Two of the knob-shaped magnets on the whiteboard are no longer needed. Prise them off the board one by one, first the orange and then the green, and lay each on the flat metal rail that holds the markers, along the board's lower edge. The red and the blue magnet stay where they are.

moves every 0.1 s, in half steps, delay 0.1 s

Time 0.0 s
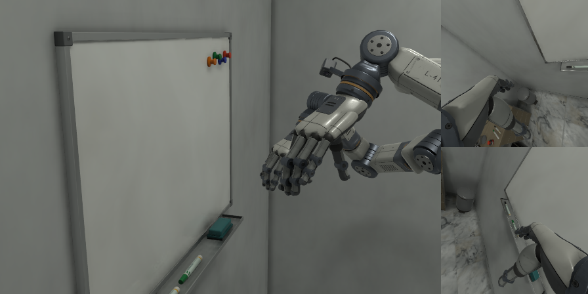C513 R544592542500600500411500454096t515488623i521606624m504606625r487607622l472604602e606589582 L537558434501600500589499545096t515512623i521394624m504394625r487393622l472396602e612539413

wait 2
Ri501500500r500489501l500498501
Ri502500500m501500500r500458494l502476507
Rm502500500r502436467l506446496
Rm502500500r503448447l507438468
Ri501500500r502476454l504461454
Rr501496475l502487462
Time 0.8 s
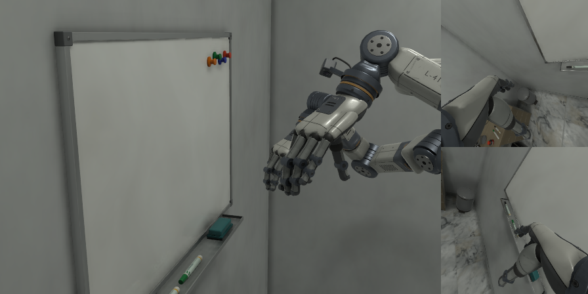C513 R544592542500600500411500454096t515488623i523606624m506606625r489544592l477551599e606589582 L537558434501600500589499545096t515512623i521394624m504394625r487393622l472396602e612539413

Rr500500493l500501484
Rt500501500i500499500m500499500r500500496l501500495
R498494505500502504500t500512501i500485501m500488500l501500497 L500500500
R495486510498504511500i500485501r500500499
R494474519496506519500t500514501i500487500m500488500l500500499
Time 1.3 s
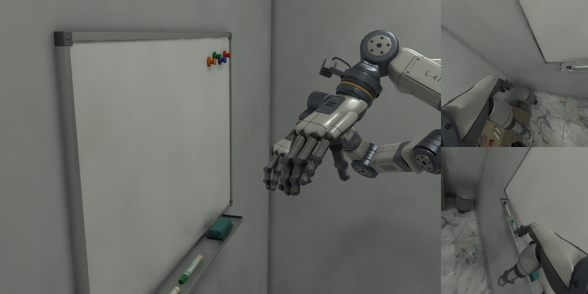C513 R543592542499600500411499454096t515491624i524601625m506604625r490540566l479539561e606589581 L537558434501600500589499545096t515512623i521394624m504394625r487393622l472396602e612539413

R492462529495510527500t500512500i500489500m500488500
R487456535493512533500t500513500i500488500m500488500
R486454535494514534500t500513500i500488500m500488500
R486454535494514536500t500512500i500488500m500488500
R486456535494514536500t500510500i500489500m500488500
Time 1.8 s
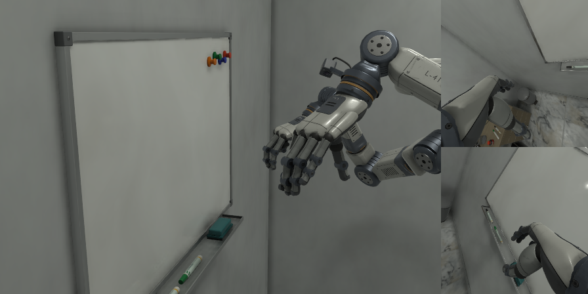C513 R539580550470595496411470465051t515513624i524578625m506582625r490540566l479539560e609597579 L537558434501600500589499545096t515512623i521394624m504394625r487393622l472396602e612539413

R486454537494514536500t500509500i500495500m500488500
R486454535494512534500t500504500i500496500m500495500
R486456535494512534500t500503500m500496500
R486456535493514537500t500499500i500499500m500499500
R485456534493514537500t500505499i500497499m500496499r500500499l500500499
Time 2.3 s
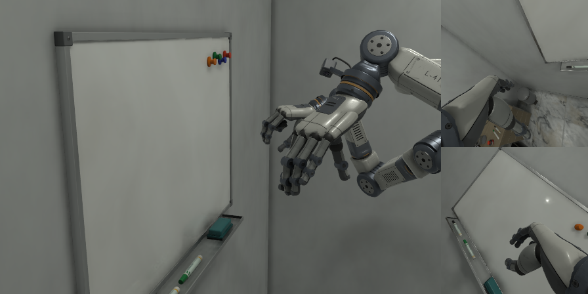C513 R534568559442581495421443477032t515523624i524569625m506570625r490540566l479539560e610602576 L537558434501600500589499545096t515512623i521394624m504394625r487393622l472396602e612539413

R483456534494514536500t500501500i500499500m500499500r500501500l501500500
R484456536494514534500t500505499i500497499m500498499r500500499l500500499
R482454537492516535500t500499500i500501500m500501500r500500501l501500500e498516488
R481450539489516534500t500500501
R479446540489518532500t500499501i500502501
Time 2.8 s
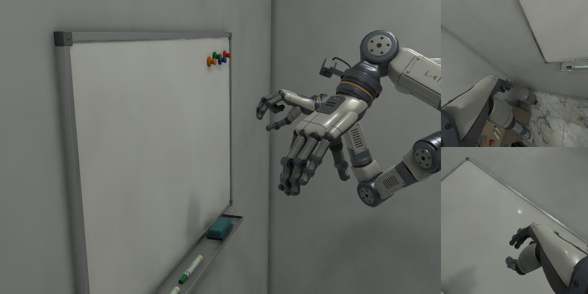C513 R529555569418557500443418491026t515526624i524566625m506567625r490540566l479539559e609608572 L537558434501600500589499545096t515512623i521394624m504394625r487393622l472396602e612539413

R476444543489520532500
R476444543489520532500
R475444542486520531500
R477442541486520531500
R475442542489520532500
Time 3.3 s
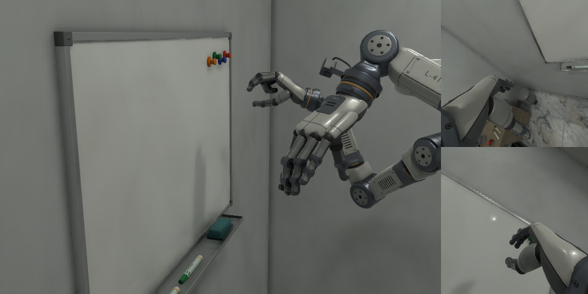C513 R522539581406532510469405509028t515525625i524569626m506568625r490540566l479539559e603608570 L537558434501600500589499545096t515512623i521394624m504394625r487393622l472396602e612539413

R475444542489522532500
R474446540488520530500
R472448540487518528500
R468458535490514523500
R467472525493510515500
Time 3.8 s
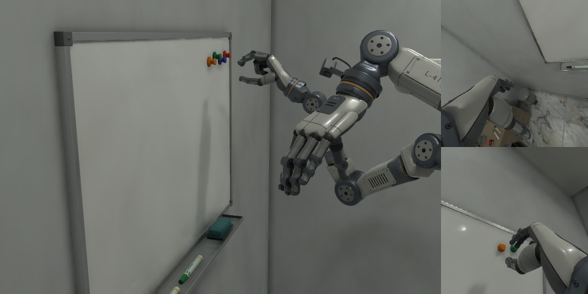C513 R515522593403507525500403524028t515525625i524569626m506568625r490540566l479539559e590604565 L537558434501600500589499545096t515512623i521394624m504394625r487393622l472396602e612539413

R470486516497506508500
R476494509
R485500506
hold
hold
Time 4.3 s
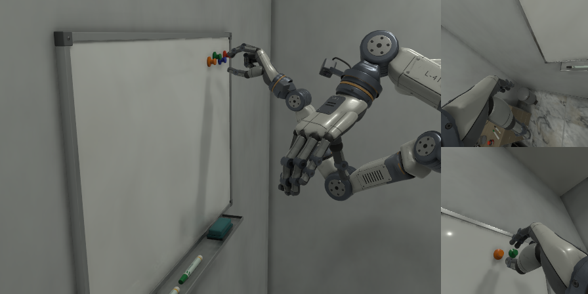C513 R508518598405500530508404527028t515525625i524569626m506568625r490540566l479539559e583600562 L537558434501600500589499545096t515512623i521394624m504394625r487393622l472396602e612539413

R500500500
R491500499
R480498499
R468498501
R458498503501500502500
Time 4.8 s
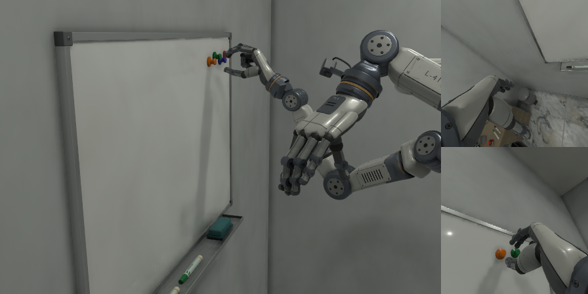C513 R505518598405500530508404527028t515525625i524569626m506568625r490540566l479539559e582599562 L537558434501600500589499545096t515512623i521394624m504394625r487393622l472396602e612539413

R455498504
R460498507t500507500i500494500m500496501
R472498506
R484500504i500494500m500495500
R493500503t500503499m500498499
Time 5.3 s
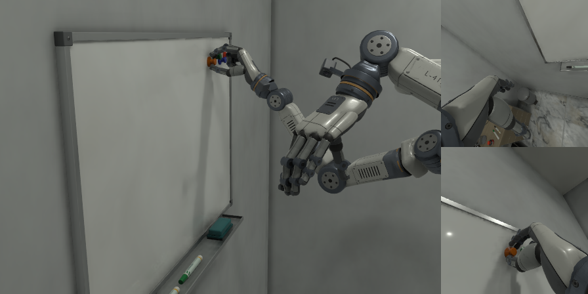C513 R495517599405500530509404527019t515531625i524564626m506565626r490540566l479539559e578594560 L537558434501600500589499545096t515512623i521394624m504394625r487393622l472396602e612539413

Rt500507498i500496499m500496499r500500498l500500499
Rt500501500i500499500m500498500r500500499l499500500
Rt500501500i500499500m501500500
Rt500506498i500498499m500498498
Rt501514496i499494498m500495498r500501498l501501498
Rt502521492i498490496m499491496r500500497
Rt502522492m499489496l501501497
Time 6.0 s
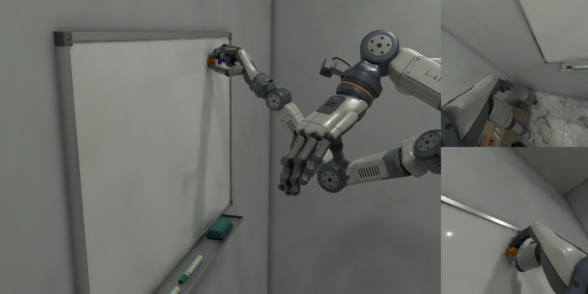C513 R495517599405500530509404527013t515533624i523559625m506563625r490540564l478539558e577593560 L537558434501600500589499545096t515512623i521394624m504394625r487393622l472396602e612539413

R500500500499500498500i498490497r500500497l501500498
R501498502497500493500r500500497l501500498
R504496500496500484500l500500498
R508492499493500477500t502520493i499492497m500490496r500500497l500500498
R516488498490500474500t501522491i499491496l500500498
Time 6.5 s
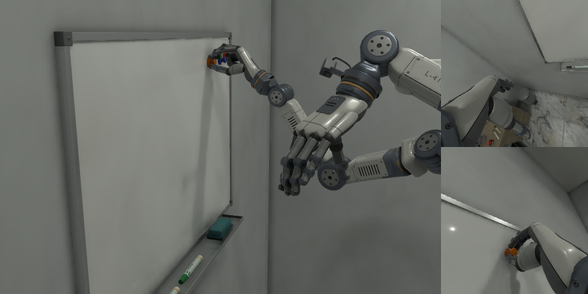C513 R495517599405508530501404528012t516533624i523558625m505562625r490540560l479540555e578592562 L537558434501600500589499545096t515512623i521394624m504394625r487393622l472396602e612539413

R531488492490500474500t501518494i499492497m501491496r500501497l500501498
R540492487494500479500t501512496i499495499l500501498
R538496488497500486500i499496499m500492497l500501498
R531498491497500493500r500501499
R518498496l500501499
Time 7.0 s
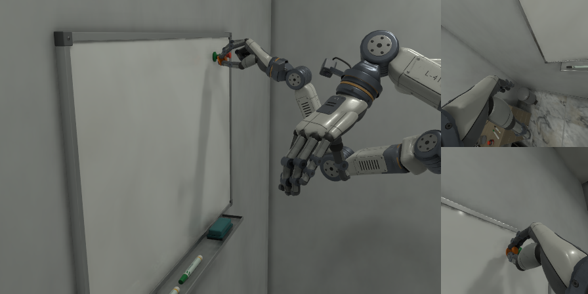C513 R504516597408527529484407534007t516537623i523556624m506561625r490541557l478541552e580587567 L538558434501600500589499545096t515512623i521394624m504394625r487393622l472396602e612539413

R506500498
Rr499501499
hold
R500502500
R498514494499500496500t500510497m500493497r500501500
R494530485495502491500t500509497i500497499
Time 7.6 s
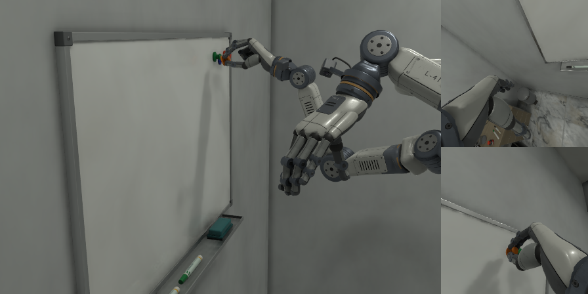C513 R505516596408528529483408535006t516537623i523556624m506561625r490542556l478542551e581588567 L537558434501600500589499545096t515512623i521394624m504394625r487393622l472396602e612539413

R488556475490506485500
R485580465486508480500t500508497i500498499m500494498e499534479
R484594459484508476500
R484596457484508474500t500509497
R481598456484508474500t501511496i499497499m500493497
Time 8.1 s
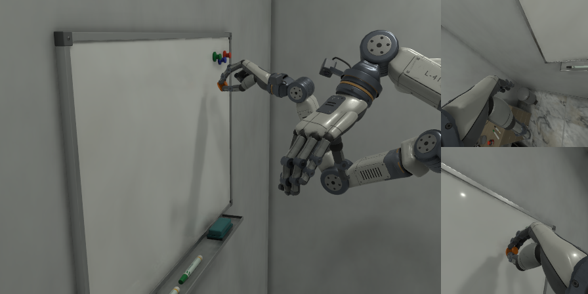C513 R502536588416546530471416546007t516537623i524555624m506561625r490543556l478542551e580595562 L537558435501600500589499545096t515512623i521394624m504394625r487393622l472396602e612539412

R481598456484508474500t501512496m500492497
R482598458484508474500
R482598458484510474500
R482600458483510472500i499496499e496520474
R482598458483508472500e495516476
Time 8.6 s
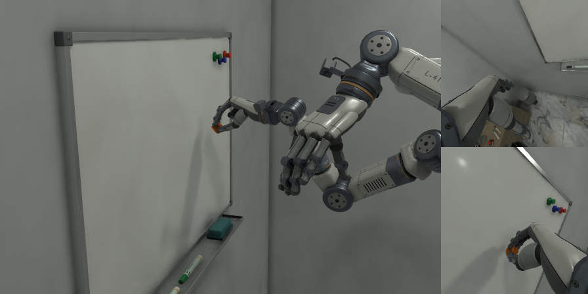C513 R498564576433569528457433561007t516537623i524556624m506561625r490543556l478542551e579604553 L538558434501600500589499545096t515512623i521394624m504394625r487393622l472396602e612539412

R482598458484508474500e493516471
R482598458482508475500e494516466
R480598458482508475500
R479600457484508474500
R481600456484508474500
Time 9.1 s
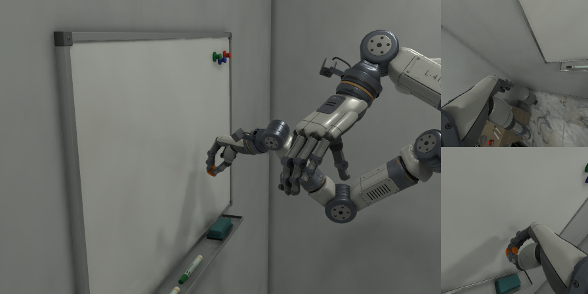C513 R493592564454586520449456574007t516537623i524555625m506561625r490543556l478542551e578608545 L538558435501600500589499545096t515512623i521394624m504394625r487393622l472396602e612539412

R482598458484508474500
R481598460484508476500
R480598465485508478500
R482592475488506481500
R484582485491504486500
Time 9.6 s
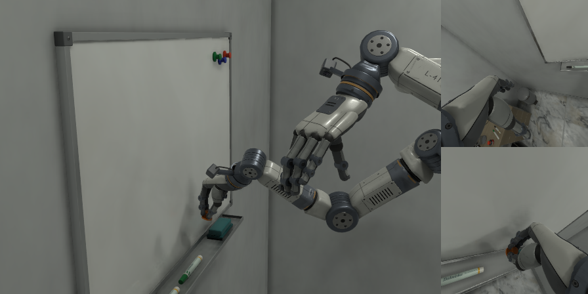C513 R489622553478597509448481583007t516537623i524555625m506561625r490543556l478542551e574610533 L537558434501600500589499545096t515512623i521394624m504394625r487393622l472396602e612539412

R489562493495502491500
R494538500
R496516501499500498500
R498506501
hold
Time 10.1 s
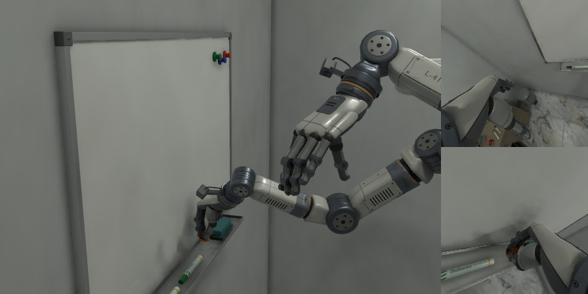C513 R487631553482598506448485584007t516537623i524555625m506561625r490543556l478542551e574610532 L537558434501600500589499545096t515512623i521394624m504394625r487393622l472396602e612539412

hold
R501506502
R501516502
R501530504
R500540504
R500540504
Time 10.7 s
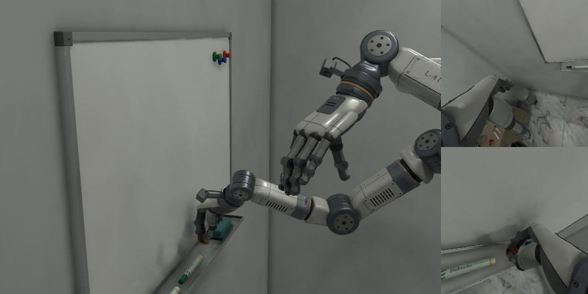C513 R487635553482598506448485584007t516537623i524555625m506561625r490543556l478542551e575611532 L537558434501600500589499545096t515512623i521394624m504394625r487393622l472396602e612539412

R500534504
R499524503
R500518500
R500510500
R502510499
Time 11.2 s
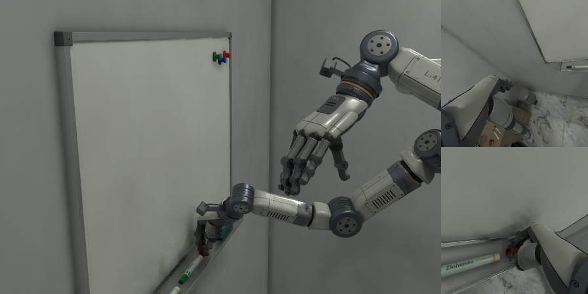C513 R487642554482598506448485584007t516537623i524556625m506561625r490543556l478542551e576612532 L538558434501600500589499545096t515512623i521394624m504394625r487393622l472396602e612539412

hold
hold
R503504501t500505499i499497499m500496499
R503502501t499500500i500499500m500499500
Rt500498500i500502500m500502500
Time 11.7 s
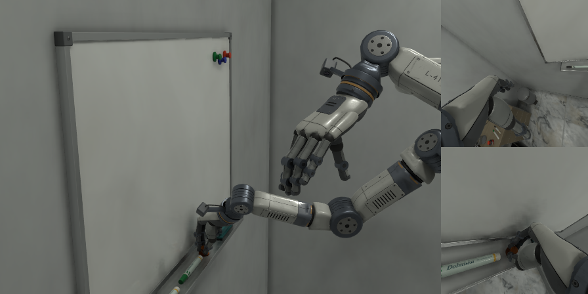C513 R486643554482598506448485584007t517537623i524557625m506561625r490543556l478542551e576613532 L538558434501600500589499545096t515512623i521394624m504394625r487393622l472396602e612539412

Rt500496500i500504500m500504500
R500500500
hold
R500498500t500496500i500506500m500501500r500499502l501498502
Rt499496501m500501500r500498506l500499503
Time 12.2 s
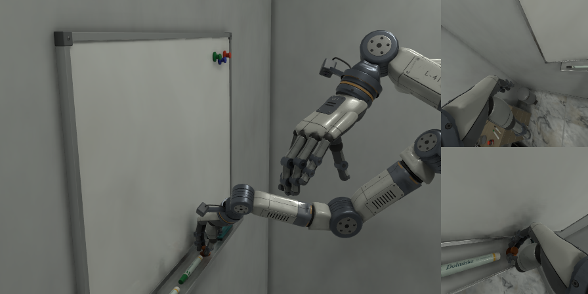C513 R487643554482598506448485584015t516533624i524561625m506565625r490543556l478542551e576613532 L537558434501600500589499545096t515512623i521394624m504394625r487393622l472396602e612539412

Rt499496501r500499505l501498506
Rt499497501r500499503l500500504
Rr500500502l500499502
R500492500r500500502l500500502
R500482500t500497500i500502500m500502500r500500502
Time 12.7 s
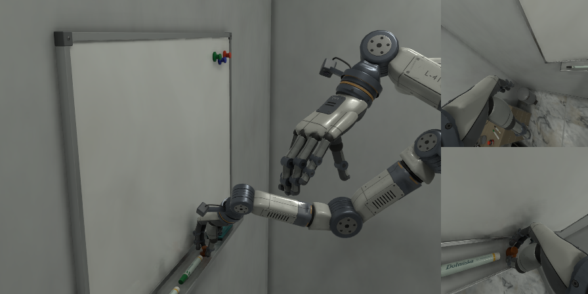C513 R487643554482598506448485584023t515528625i524566625m506566625r490541562l478540556e576613532 L537558434501600500589499545096t515512623i521394624m504394625r487393622l472396602e612539412

R504462499501500502500r500500502
R508440499501500504500r500500502l500500501e499496513
R514420503503498507500
R521406509507496512500l501500501
R526402522512496519500r500499501
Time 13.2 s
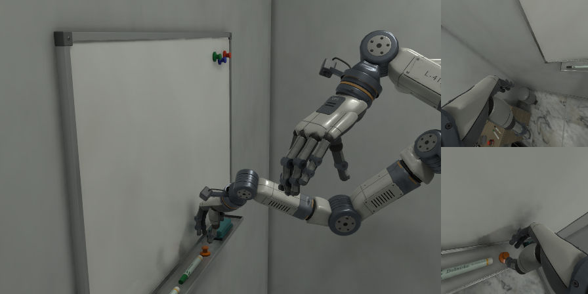C513 R488630554479597507448482583028t515525625i524568625m506568625r490541565l478540558e576612534 L537558434501600500589499545096t515512623i521394624m504394625r487393622l472396602e612539413

R527402532516494524500
R529404543519494527500l500499501
R528404547520494529500
R527404548518494530500
R527404548518492530500
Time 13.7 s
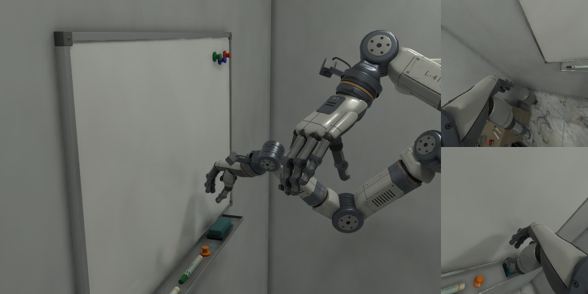C513 R495603563457588519450459576028t515525625i524568625m506568625r490540566l479539560e581614543 L537558435501600500589499545096t515512623i521394624m504394625r487393622l472396602e612539413

R527404548518492530500e523494545
R527406548520494529500
R527408548520494529500
R527406548518494530500
R527406548518494530500
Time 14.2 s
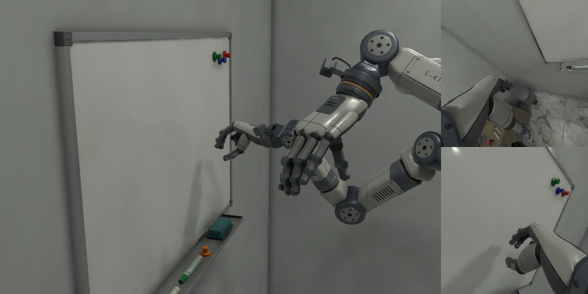C513 R502576576433568529460434563028t515525625i524568625m506568625r490540566l479539560e587612554 L537558434501600500589499545096t515512623i521394624m504394625r487393622l472396602e612539413

R527406548520494531500
R527408548520494531500e516486530
R527408550518494530500
R525408550518492530500
R525408548520492531500
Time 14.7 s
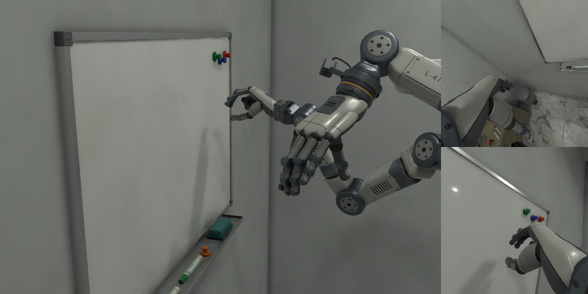C513 R508549589415541534478415548028t515525625i524568625m506568625r490540566l479539560e591609561 L537558434501600500589499545096t515512623i521394624m504394625r487393622l472396602e612539413

R525408548520494531500
R525406548518494530500
R520414546517494528500
R512426543516494526500
R498448533511496517500
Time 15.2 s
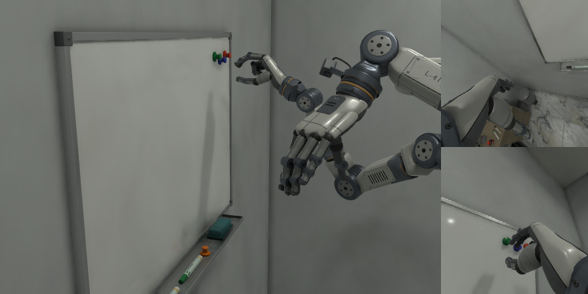C513 R514523602406510532500405532028t515525625i524568625m506568625r490540566l479539560e592600569 L538558434501600500589499545096t515512623i521394624m504394625r487393622l472396602e612539413

R483470523506498511500
R480488514
R483498506
R493500503
hold
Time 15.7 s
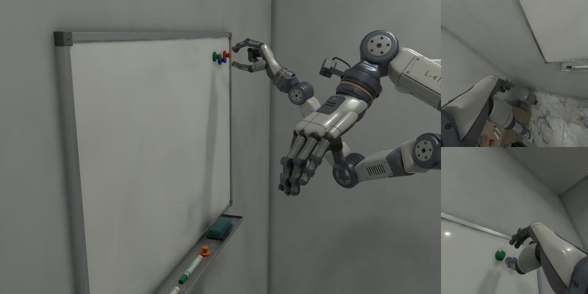C513 R511514608405500530508404527028t515525625i524568625m506568625r490540566l479539560e591594572 L537558434501600500589499545096t515512623i521394624m504394625r487393622l472396602e612539413

hold
R492500501
R484500502
R472500506
R463500510
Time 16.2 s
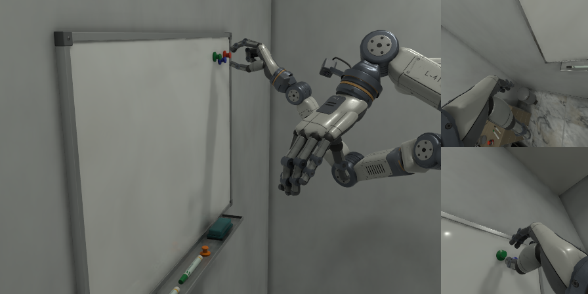C513 R509514608405500530508404527028t515525625i524568625m506568625r490540566l479539560e590593572 L537558434501600500589499545096t515512623i521394624m504394625r487393622l472396602e612539413

R459498511
R460500509t500506500i500495500m500495500
R470500505
R480500503t500506500m500495500
Rt500503499m500498499
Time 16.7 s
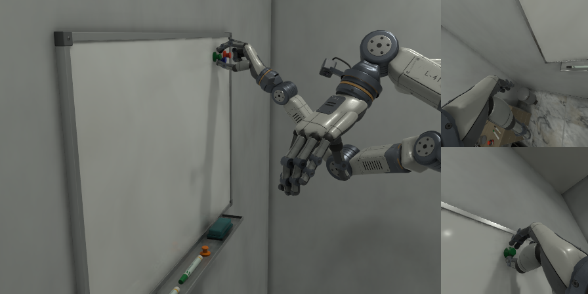C513 R500514611405500530508404527021t515529625i524565625m506565626r490540566l479539560e586587571 L537558434501600500589499545096t515512623i521394624m504394625r487393622l472396602e612539413

R498500501t500508497i499496499m500496498r500500499l500501498
Rt501513496i499494498m500494497r500500497l501500497
Rt501513496
Rt501517495i499494499m500491497r500500497l501501497
Ri499495499r500500497l501501497
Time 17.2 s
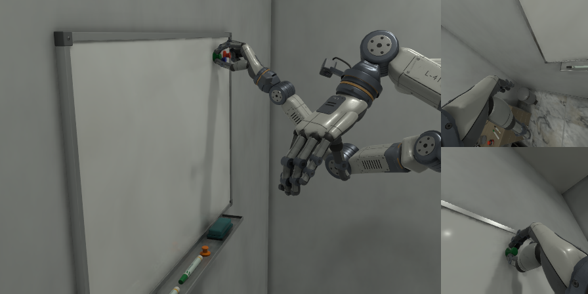C513 R499514611405500530509404527014t515533624i523560624m506563625r490540564l479539557e585587571 L538558434501600500589499545096t515512623i521394624m504394625r487393622l472396602e612539413

Rt501514496i499496499m500492497
R501498502498500494500t501516494i499495498m500490496r500500497l500500498
R503494501494500485500t501514495i499496498m500491496r500500497l500500498
R508492499493500477500l500500498
R516490496491500471500r500501498l500501498
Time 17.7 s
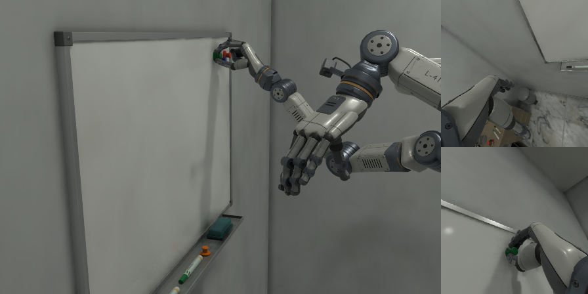C513 R499514611405505530504404529013t515534624i523560625m507564626r490540559l479540554e586585573 L537558434501600500589499545096t515512623i521394624m504394625r487393622l472396602e612539413

R528490489493500475500
R539490485495500481500r500501499l500501499
R538496488495500487500
R531498491497500493500r499501499l500501499
R518500496
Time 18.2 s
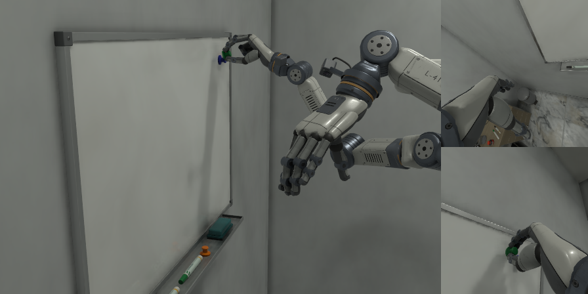C513 R507513608408526530485407534013t515534624i523560624m507564626r490541557l479541552e590581576 L538558434501600500589499545096t515512623i521394624m504394625r487393622l472396602e612539413

hold
Rr500501499
hold
R499502498499500498500t501512496m499491497r500502499
R497518493496500495500t501511497i500496499m499492497e505506502
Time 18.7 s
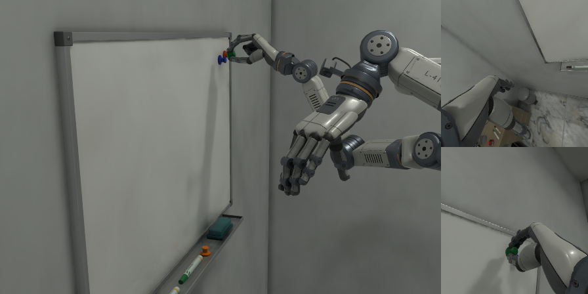C513 R509513608408527530484408534013t515534624i523560624m507564626r490542556l478542551e590582576 L537558435501600500589499545096t515512623i521394624m504394625r487393622l472396602e612539413

R494538483493502492500t501510497i500497499
R488564475490506485500t501509497m500493497
R485584465487508477500t501507498i499498500m500494498
R483596460484508476500
R484598457484508476500t500508497i499497499m500494498
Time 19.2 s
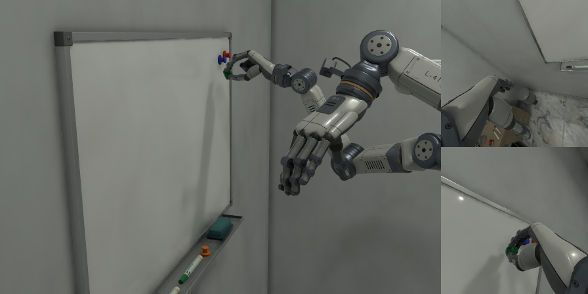C513 R506529601415542530473414543009t516537623i523558624m506562625r490543556l478542551e590587574 L537558434501600500589499545096t515512623i521394624m504394625r487393622l472396602e612539413

R484600457484508474500t500510497i500496499m500494498e505528490
R483598460484508474500e506520493
R483600460484508474500t500511497m500493498
R483600460484508474500m500492497
R481598460484508474500i499496498
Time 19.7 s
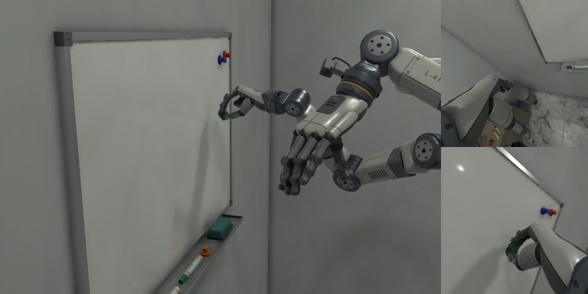C513 R502557590429565528459430558008t516537623i524558624m506562626r490543556l478542551e590595571 L537558434501600500589499545096t515512623i521394624m504394625r487393622l472396602e612539413

R480600458482508475500
R480598458483508477500e492506490
R481598460484508476500
R483600460484508474500
R482600458484506474500
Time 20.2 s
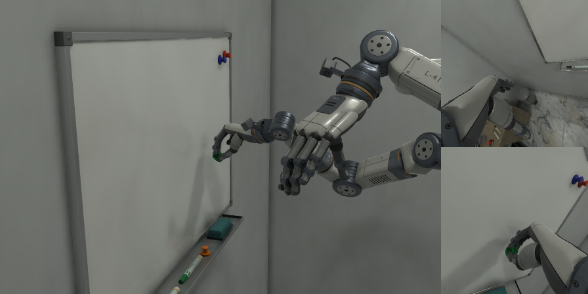C513 R498585579449583522450450571008t516537624i523557624m507562626r490543556l478542551e588599568 L537558434501600500589499545096t515512623i521394624m504394625r487393622l472396602e612539413

R480600458484506474500t499510497i500497500
R481602460484508474500t499508498i500498500m499493498
R481600460484508476500
R481600462485508478500
R481596473487506482500
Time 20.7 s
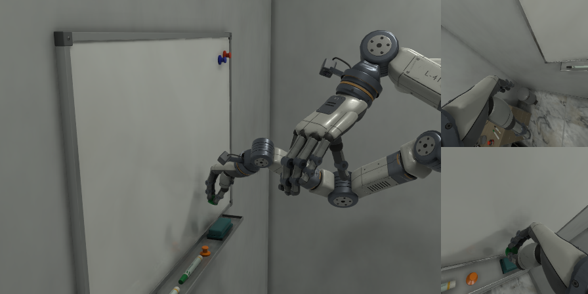C513 R493614568471595512447474581008t515537624i524557624m506562626r490543556l478542551e582603558 L537558434501600500589499545096t515512623i521394624m504394625r487393622l472396602e612539412

R483592483490504485500e488510473
R486584492494502489500t500509496m500493497
R491572499t500511496i499497499m500492497
R496558500497500499500t500512496i499496499
R500544500
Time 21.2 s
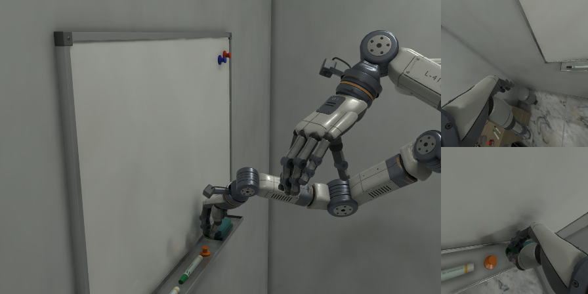C513 R490638565482598505447486584007t515537624i523557624m506562626r490543556l478542551e579607550 L537558434501600500589499545096t515512623i521394624m504394625r487393622l472396602e612539413

R501532502t500512496m500491497
R501522502t499508497i499498499m500493497
R500512500
R502510499
R500510500t500510497i499496499m500492497
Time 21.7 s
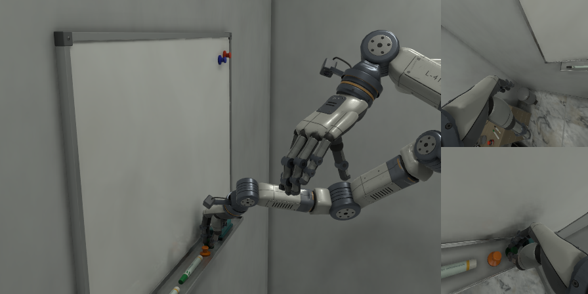C513 R490642565481598505447485584008t515537624i523557625m506562626r490543556l478542551e580608549 L538558434501600500589499545096t515512623i521394624m504394625r487393622l472396602e612539413

Rt500511497m500491497
Rt500512496i499495498
hold
Rt500510497i499496498m499494498
R503504501t500503499i500499500m500498499
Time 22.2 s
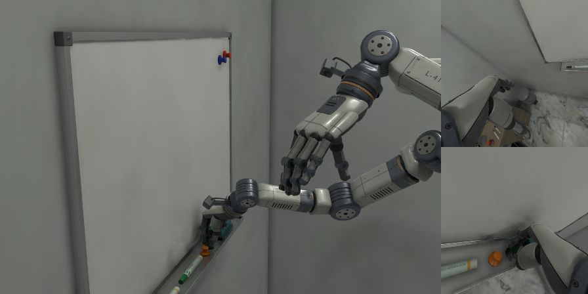C513 R490643565481598505447486584008t516537624i523558625m507561626r490543556l478542551e580608549 L538558434501600500589499545096t515512623i521394624m504394625r487393622l472396602e612539413

R503502501t500498500i500501500m500501500
Rt500496500i500503500m500503500
Rt500493500i500507500m500506500r500499501l500500501
Rt499492500i500508500m500507499r500498504l500498504
Ri500505500m500503499r500499503l500499503
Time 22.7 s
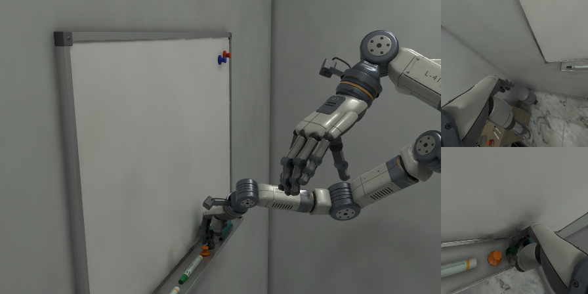C513 R490643565482598505447486584018t516532624i524563625m506566626r490543556l478542551e580609549 L537558434501600500589499545096t515512623i521394624m504394625r487393622l472396602e612539413

R500498500t499497500r500498506l501498505
Rm500498500r500499504l500500503
R500492500r500500504l500500503
R500482500t500493500i500507500m500506500r500500503l500500502
R504464499t500487500i500513500m500513500r500499503
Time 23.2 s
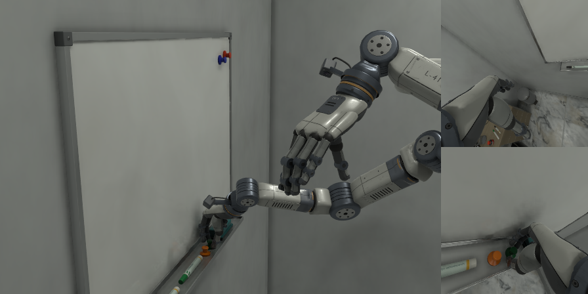C513 R490642565482598505447486584025t515527624i524567625m506567625r490541563l478540557e580608550 L537558434501600500589499545096t515512623i521394624m504394625r487393622l472396602e612539413

R512448498r500500502
R529430493r500500501l501500501
R544422487r500500501
R556424483e516492530
R559432482500502500500l500499501
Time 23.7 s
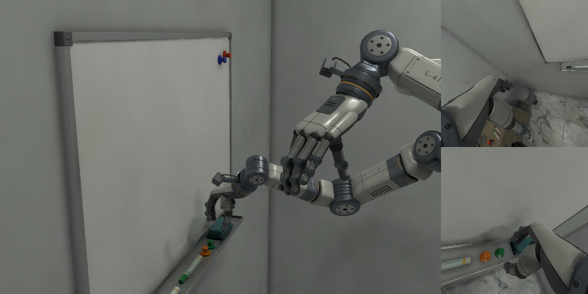C513 R497625562481598505447485584050t515514624i524579625m507580625r490540566l479540559e581607553 L537558434501600500589499545096t515512623i521394624m504394625r487393622l472396602e612539413

R550450485
R533468490
R516486496
hold
hold
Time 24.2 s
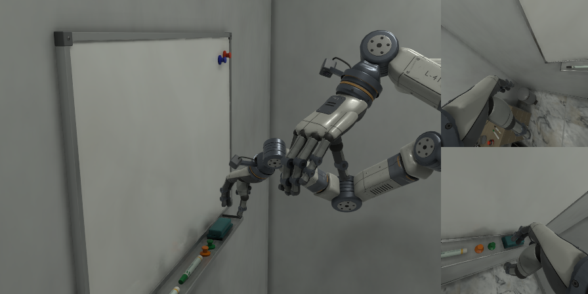C513 R507615560481598506448485584051t515514624i524579625m507580625r490540566l478539560e584606558 L537558434501600500589499545096t515512623i521394624m504394625r487393622l472396602e612539413

R500500500
hold
hold
hold
hold
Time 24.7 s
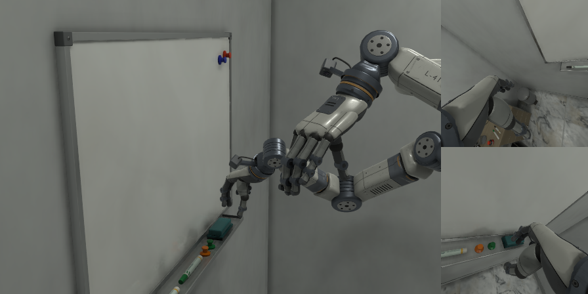C513 R507615560482598506448485584051t515514624i524579625m507580625r490540566l478539560e584606558 L537558434501600500589499545096t515512623i521394624m504394625r487393622l472396602e612539413

hold
hold
hold
hold
hold
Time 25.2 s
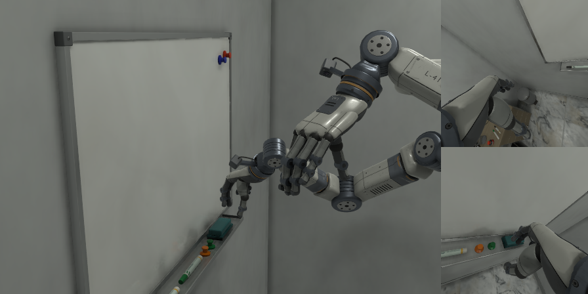C513 R507615560482598506448485584051t515514624i524579625m507580625r490540566l478539560e584606558 L537558434501600500589499545096t515512623i521394624m504394625r487393622l472396602e612539413

done
